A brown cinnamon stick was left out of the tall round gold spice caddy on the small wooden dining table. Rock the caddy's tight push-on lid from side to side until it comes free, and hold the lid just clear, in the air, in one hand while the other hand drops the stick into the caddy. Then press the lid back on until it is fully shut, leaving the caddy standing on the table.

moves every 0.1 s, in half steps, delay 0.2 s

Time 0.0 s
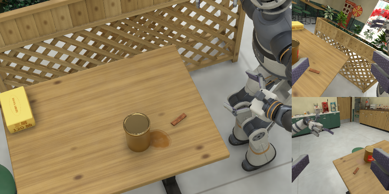C554 R553810571488526404401507515120e555823688 L564829491436524573563463568120e662841459

hold
R490508490503502500500 L491508498499500502500
R474522472504504498500e472490480 L477522494498498503500
R453540450507508498500e450484460 L456540491496498505500
R437552434510512497500e437480444 L440556485494496508500
R426560426511514499500 L430564482493494509500
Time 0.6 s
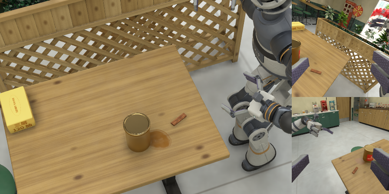C554 R548814567486529405402507517120e550821684 L560832490435524572564465569120e660841458

R424564422511514499500 L425570481493494509500
R424562422511516499500 L424570483493494512500
R423562423511516499500 L423570482493492512500
R425562424511516499500 L425570481491492511500
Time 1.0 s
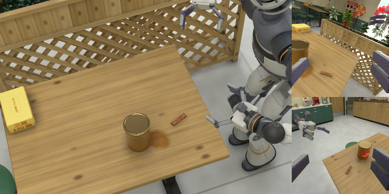C554 R534826551479537409404507526120e538816669 L546845487432522569564473572120e651842454

R423564423511516499500 L425570481493492509500
R424564422511516499500 L424572480493492509500
R423564420511516499500 L424572480491492511500
R423562423511516499500 L424570480491492511500
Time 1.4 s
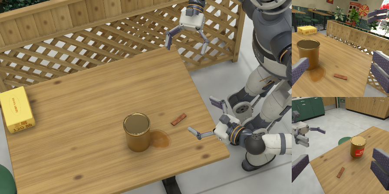C554 R519838536471544415407506535120e529815652 L531859484427520566563481575120e640843451

R423562423511516499500 L424570483491494511500
R423562423513514500500 L423570482493494509500
R423562423511514499500 L424570480493492509500
R425562424511516499500 L424570480491492511500
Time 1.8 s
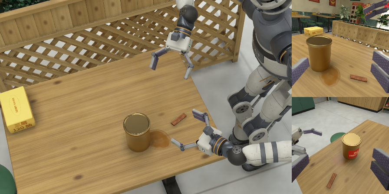C554 R505851520464552422410504544120e523817632 L516873480424518563562490578120e625848450

R425564424511516499500 L425568481491492511500
R433556431510514500500 L436558484493492509500e438546520
R445544443507510501500 L450546488495494506500e454540519
R465526464504508501500 L468528492
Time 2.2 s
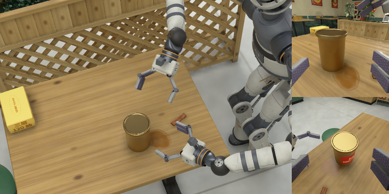C554 R490863505459559430415501552120e523822612 L502886477421516559560498580120e611856453

L485514496499496502500
hold
hold
hold
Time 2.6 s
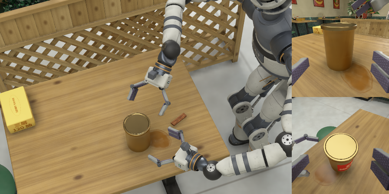C554 R486866501456560433416500555120e524825605 L498889476420515557558500581120e607859455

R492510488 L483508509
R482520475 L464516520
R471534459 L439522538
R463540450 L426522548
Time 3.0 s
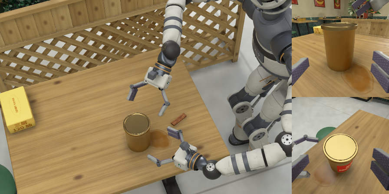C554 R485868499456560433416500555120e525827603 L495891478419515557558500582120e604860456

R468540451 L425518552
R471532459 L437514544
R478522470 L453508534
R485516478 L468506523
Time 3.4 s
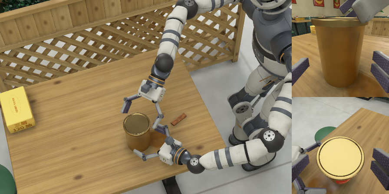C554 R478875490457561433416500554120e529835591 L481895487420515558558500581120e591864464

L484502510
hold
R498500499 L500500500
R498500499499500502460 L500502500500500500460
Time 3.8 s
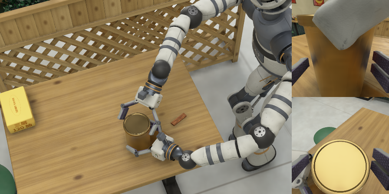C554 R477877487456560433416500555120e532839586 L477895489419515557558500582120e587865466

R500502500500500500460 L500502500500500500460
R500500500500500500460 L500500500500500500460
L500498500500500500460
L500500500500500500460
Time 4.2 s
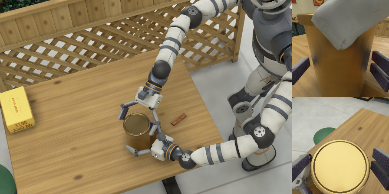C554 R476878487456560433416500555120e532839586 L477895490419515557558500582100e587865466

R500500500500500500460 L500500500500500500490
R500500500500500500460 L500500500500500500490
R500500500500500500490 L500500500500500500490
R500500500500500500490
R500500500500500500490
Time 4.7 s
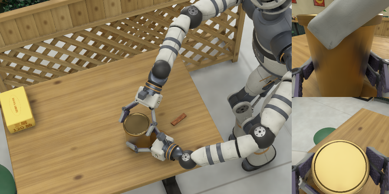C554 R476877487456560433416500555100e532839586 L477895489419516557558500582092e587865466

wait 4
R500500500498500496500
R500500500497500495500
R500500500498500499500
R500500500502500501500
R500500500503500505500
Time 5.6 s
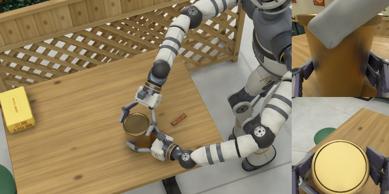C554 R476877487457560433416501555100e532839586 L477895489419516557558500582092e587864466

R500500500505500507500
R499500502502500504500
R497500500498500499500 L500500500498500499500
R497500500495500493500
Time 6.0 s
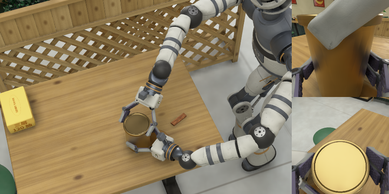C554 R477877487455560433416499555100e532838586 L477895489419515557558500582092e587865467

R500498500496500492500
R501496498498500496500
R501496498502500504500
R500498500505500509500
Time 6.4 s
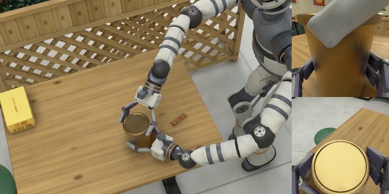C554 R476877487458560432416503555100e532839586 L477895489419515557558500582092e587865466

R500496500507500511500
R500494500503500502500
R501494498498500496500
R500496500495500493500
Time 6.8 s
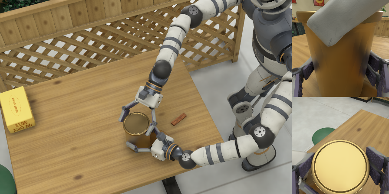C554 R476876487454560434416496555100e532838586 L477895489419516557558500582092e587865466

R500498500
hold
hold
hold
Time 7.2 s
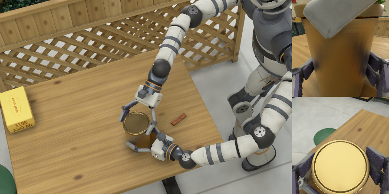C554 R476876487456560433416500555100e532838586 L477895489419516557558500582092e587865466

R499478502 L500500500500500500528
R498458506
R489456530
R479474555
R470490573
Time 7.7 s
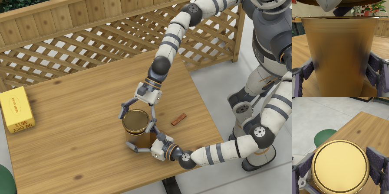C554 R476870489456560433416500555100e531834588 L477895489419515557558500582092e587865467

R469498577
R468502579
R468502579 L503500500
R472502570 L518494487501494493500
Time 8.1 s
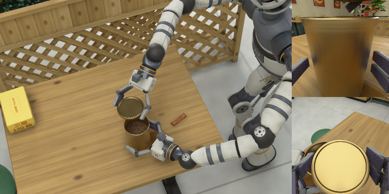C554 R470868503456559433416500555100e524832603 L477895489419515557558500582120e587865466

R479502558 L539488470501488486500
R488502534 L563478453500482477500
L576478450501478473500
R499502502 L569478465501472473500
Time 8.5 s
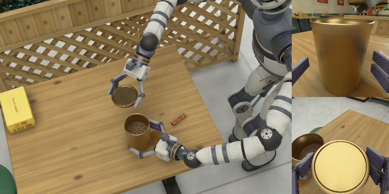C554 R465868514456559433416500555100e521832614 L484893485417522551551495586120e595859460

R500500500 L553486491503470474460
L536490516503468477460
L529492528505466478460
R500500500 L525494533505464478500
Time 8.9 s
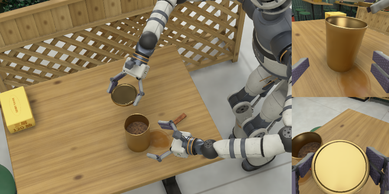C554 R465869515456560433416500555100e521832614 L495890482413536534531486594120e607845453

L524496534503464477460e471408517
Re500498500 L522500533502466476460e459408529
L521500535501468473468e453414537
L521502535502470471500e448416546
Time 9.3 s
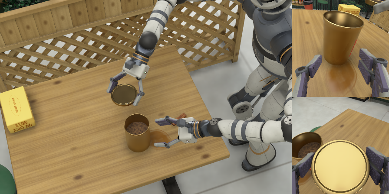C554 R465869515456560433416500555100e521832614 L500889488413548514505481598064e604829455

L522506536503470467500e448418553
L522508533503472467500e448418561
L522510533505474465500e451424568
L522506533505476465500e453426575
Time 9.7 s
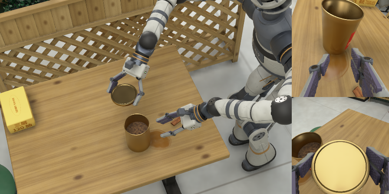C554 R465869515456560433416500555100e521832614 L505890495423564499481479596046e594815464

L521510535506476464500
L519510533507478462500
L519514533507480462500
L518510532509480463500
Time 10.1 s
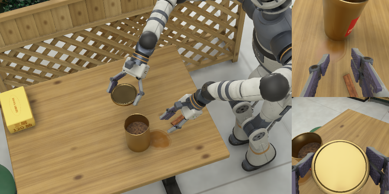C554 R465869515456560433416500555100e521831614 L509892501441580491462482591046e586802478

L519510533509482463500
L519512533510482462500
L519514533510484462500
L521516532510484462500
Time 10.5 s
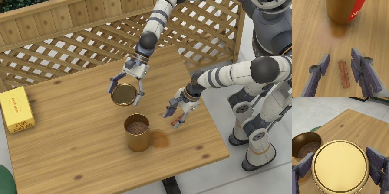C554 R465869515456560433416500555100e521831614 L513894507464593489447489584046e580799487

L520514529510484465500
L518512525509486469500
L512508520506490477500
L506504512
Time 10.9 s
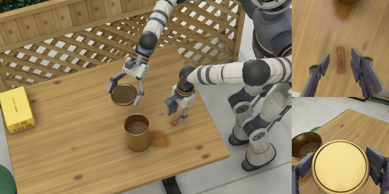C554 R465869515456560433416500555100e521831614 L517897512488599493437498577046e575805489

L502502504501498496500
hold
hold
L500514497
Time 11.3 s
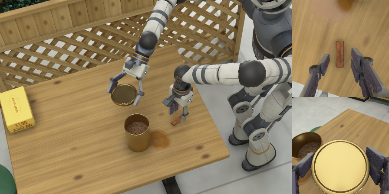C554 R465869515456560433416500555100e521831614 L518898514494600494435500576046e573807490

L500528497
L501532498
L501526498
L501514498
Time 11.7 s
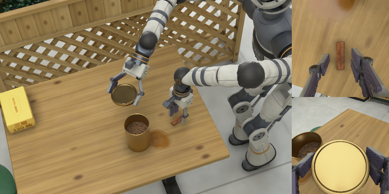C554 R465869515456560433416500555100e521831614 L518902514494600494435500576046e572809489

hold
L500500500
L500500500500500500467
hold
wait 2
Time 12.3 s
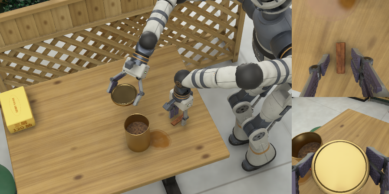C554 R465869515456560433416500555100e521831614 L518904513494600494435500576046e571809489

hold
hold
hold
hold
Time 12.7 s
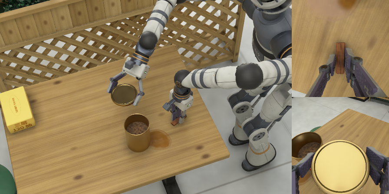C554 R465869515456560433416500555100e521831614 L518904513494600494435500576019e571809489

L497474498498504506500
L491446495494508511500
L485412490492512517500
L480392487489516517500
L476380486488518521500
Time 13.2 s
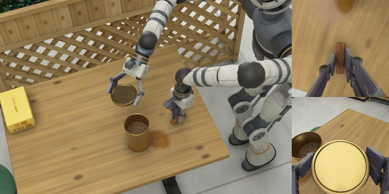C554 R465869515456560433416500555100e521831614 L517897513489599492437499578018e575804489

L474378484487520520500
L462388477486520524500e539472490
L443400465486522524500e522494482
L420432449486520524500e501514483
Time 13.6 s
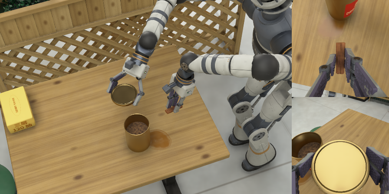C554 R465869515456560433416500555100e521831614 L512874510473596487448497585018e585795488

L402460437486520524500
L393494435486518524500
L396506435487516523500
L413512446489512520500
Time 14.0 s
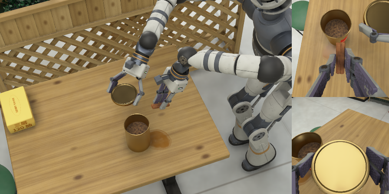C554 R465869515456560433416500555100e521832614 L496862500457589484461498592018e582799485

L434510458493510515500
L463506476495506509500
hold
hold
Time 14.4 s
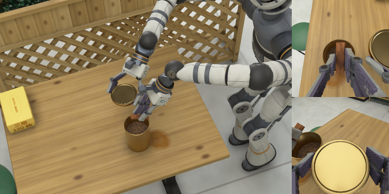C554 R465869515456560433416500555100e521831614 L481863490447583483469500595018e577806485

hold
hold
hold
L497514500
L494528501
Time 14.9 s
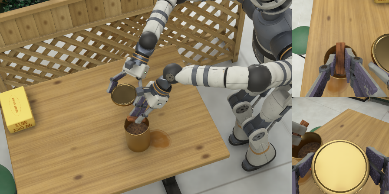C554 R465869515456560433416500555100e521832614 L480863489446582482469500595018e577806485

L493540499
L494540498
L494536498
L496526499500500500512
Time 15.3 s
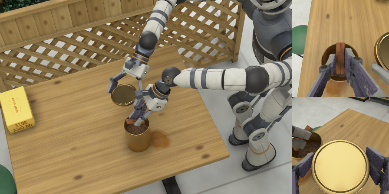C554 R465869515456560433416500555100e521832614 L479870489446582482469500595018e575809485

L498514499
L500506500
hold
hold
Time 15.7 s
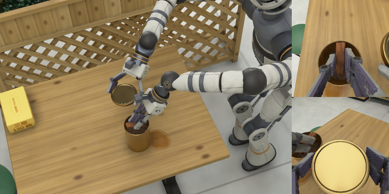C554 R465869515456560433416500555100e521832614 L478874489446582482469500595029e574811485

hold
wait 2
L504480501
L511458499
L524436483
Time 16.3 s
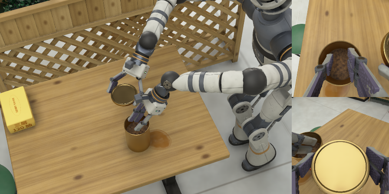C554 R465869515456560433416500555100e521832614 L478873489446582482469500595031e574810485

R502500497 L535436459500500500540
R509500476 L543454430500500500540
R517500453 L547476407500500500540
R529498428 L548490395501500498540
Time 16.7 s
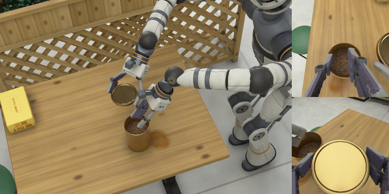C554 R465869514456560433416500555100e521832613 L484862484445582482469500595031e582805480

R535498415 L548492395501500498540
R537498409 L547492399500500500540
R536500411 L545494403498498499540
R529510426 L538494418498498499540
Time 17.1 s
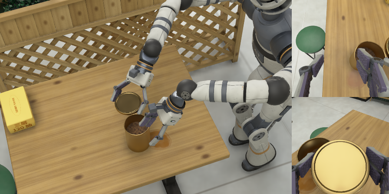C554 R471868500457560433416500554100e526832598 L493859465445582483470500595072e593808469

R520524449 L526494442500500500521
R510532475 L514496470500500500500
R503528490
R500518500 L501500498
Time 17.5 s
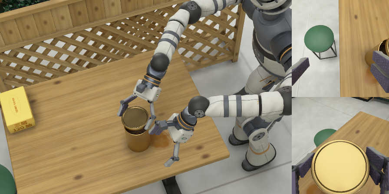C554 R476872488456560433416500555100e532836586 L500858450445582483470500595120e599810464

R499508502
hold
hold
R500504500
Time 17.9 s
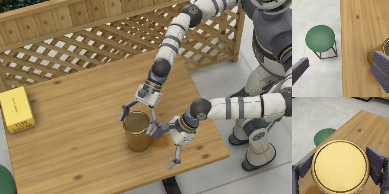C554 R476875487456560433416500555100e532837586 L500858450445582483469500595120e599810464

R501508498
R501512498
R500512500
hold
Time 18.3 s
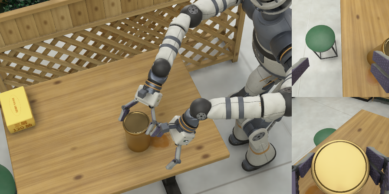C554 R476876487456560433416500555100e532838586 L500858450446582482469500595120e599810464

hold
hold
R500506500
R500510500
R500514500
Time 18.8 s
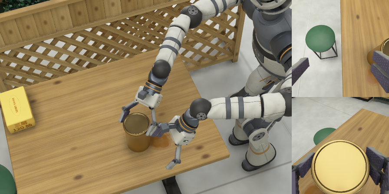C554 R476877487456560433416500555100e532839586 L500858450445582482469500595120e599810464

R500518500
R500520500
R500522500
hold
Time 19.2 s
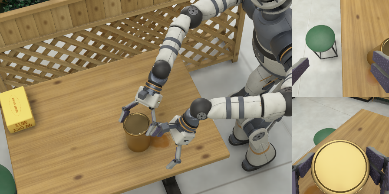C554 R477878487456559432416500555101e531839586 L500858450445582482469500595120e599810464

L498500499
hold
hold
R500508500
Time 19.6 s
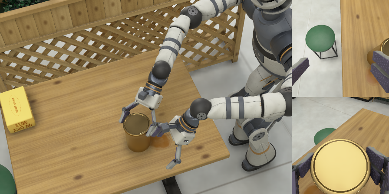C554 R477878487456559432416501554100e531839586 L500858450445582482469500595120e599810464

R500502500
R498498499
R498496499
hold
R500496500
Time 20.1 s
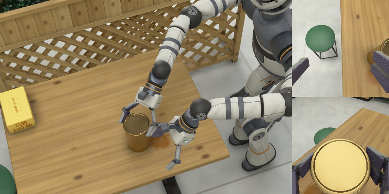C554 R477878487456560433416501555100e532839586 L500858450446582482469500595120e599810464

hold
hold
hold
R500500500
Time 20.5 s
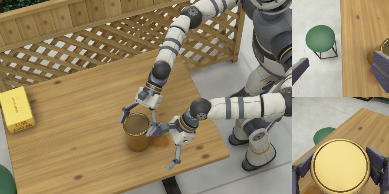C554 R476878487456560433416500555100e532839586 L500858450445582482469500595120e599810464

R500502500500500500520
R502504501
R502502501
hold
hold
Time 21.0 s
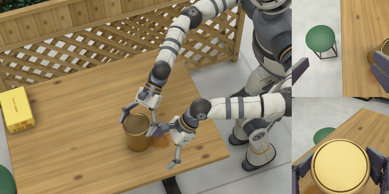C554 R476878487456560433416500555102e531839586 L500858450445582482469500595120e599810464

hold
R502500501
R508490512
R517476527
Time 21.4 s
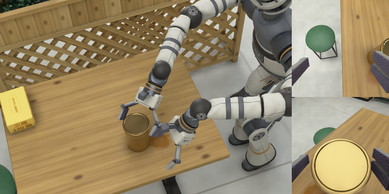C554 R477878487456560433416500555120e531839586 L500858450446582482469500595120e599810464

R527460547
R538452561
R547448573
R551450577
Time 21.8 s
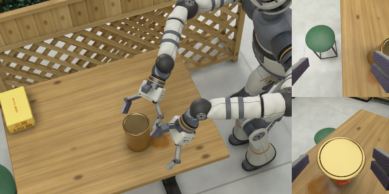C554 R481871494455559433417500555120e526830598 L500858450445582483469500595120e599810464

R551454577
R548460572
R539468557
R529476541
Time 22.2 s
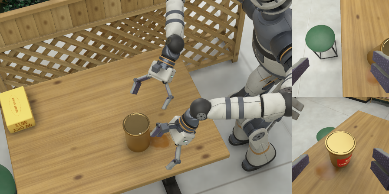C554 R491862509455559433417500555120e524819615 L500858450446582483469500595120e599810464

R515488522
hold
hold
hold
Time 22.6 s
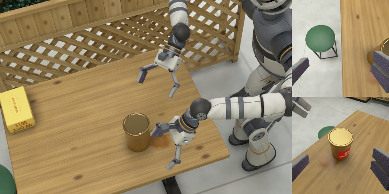C554 R495859515456559433416500555120e524816621 L500858450445582483469500595120e599810464

hold
hold
hold
hold
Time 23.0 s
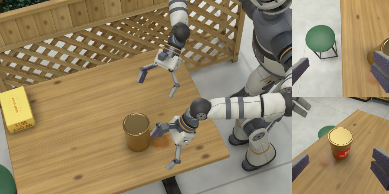C554 R495859515456560433416500555120e524816621 L500858450445582482469500595120e599810464

hold
hold
hold
hold
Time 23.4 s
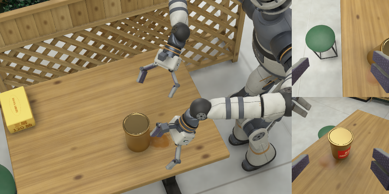C554 R495859515456560433416500555120e524816621 L500858450445582482469500595120e599810464

hold
hold
hold
hold
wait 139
done
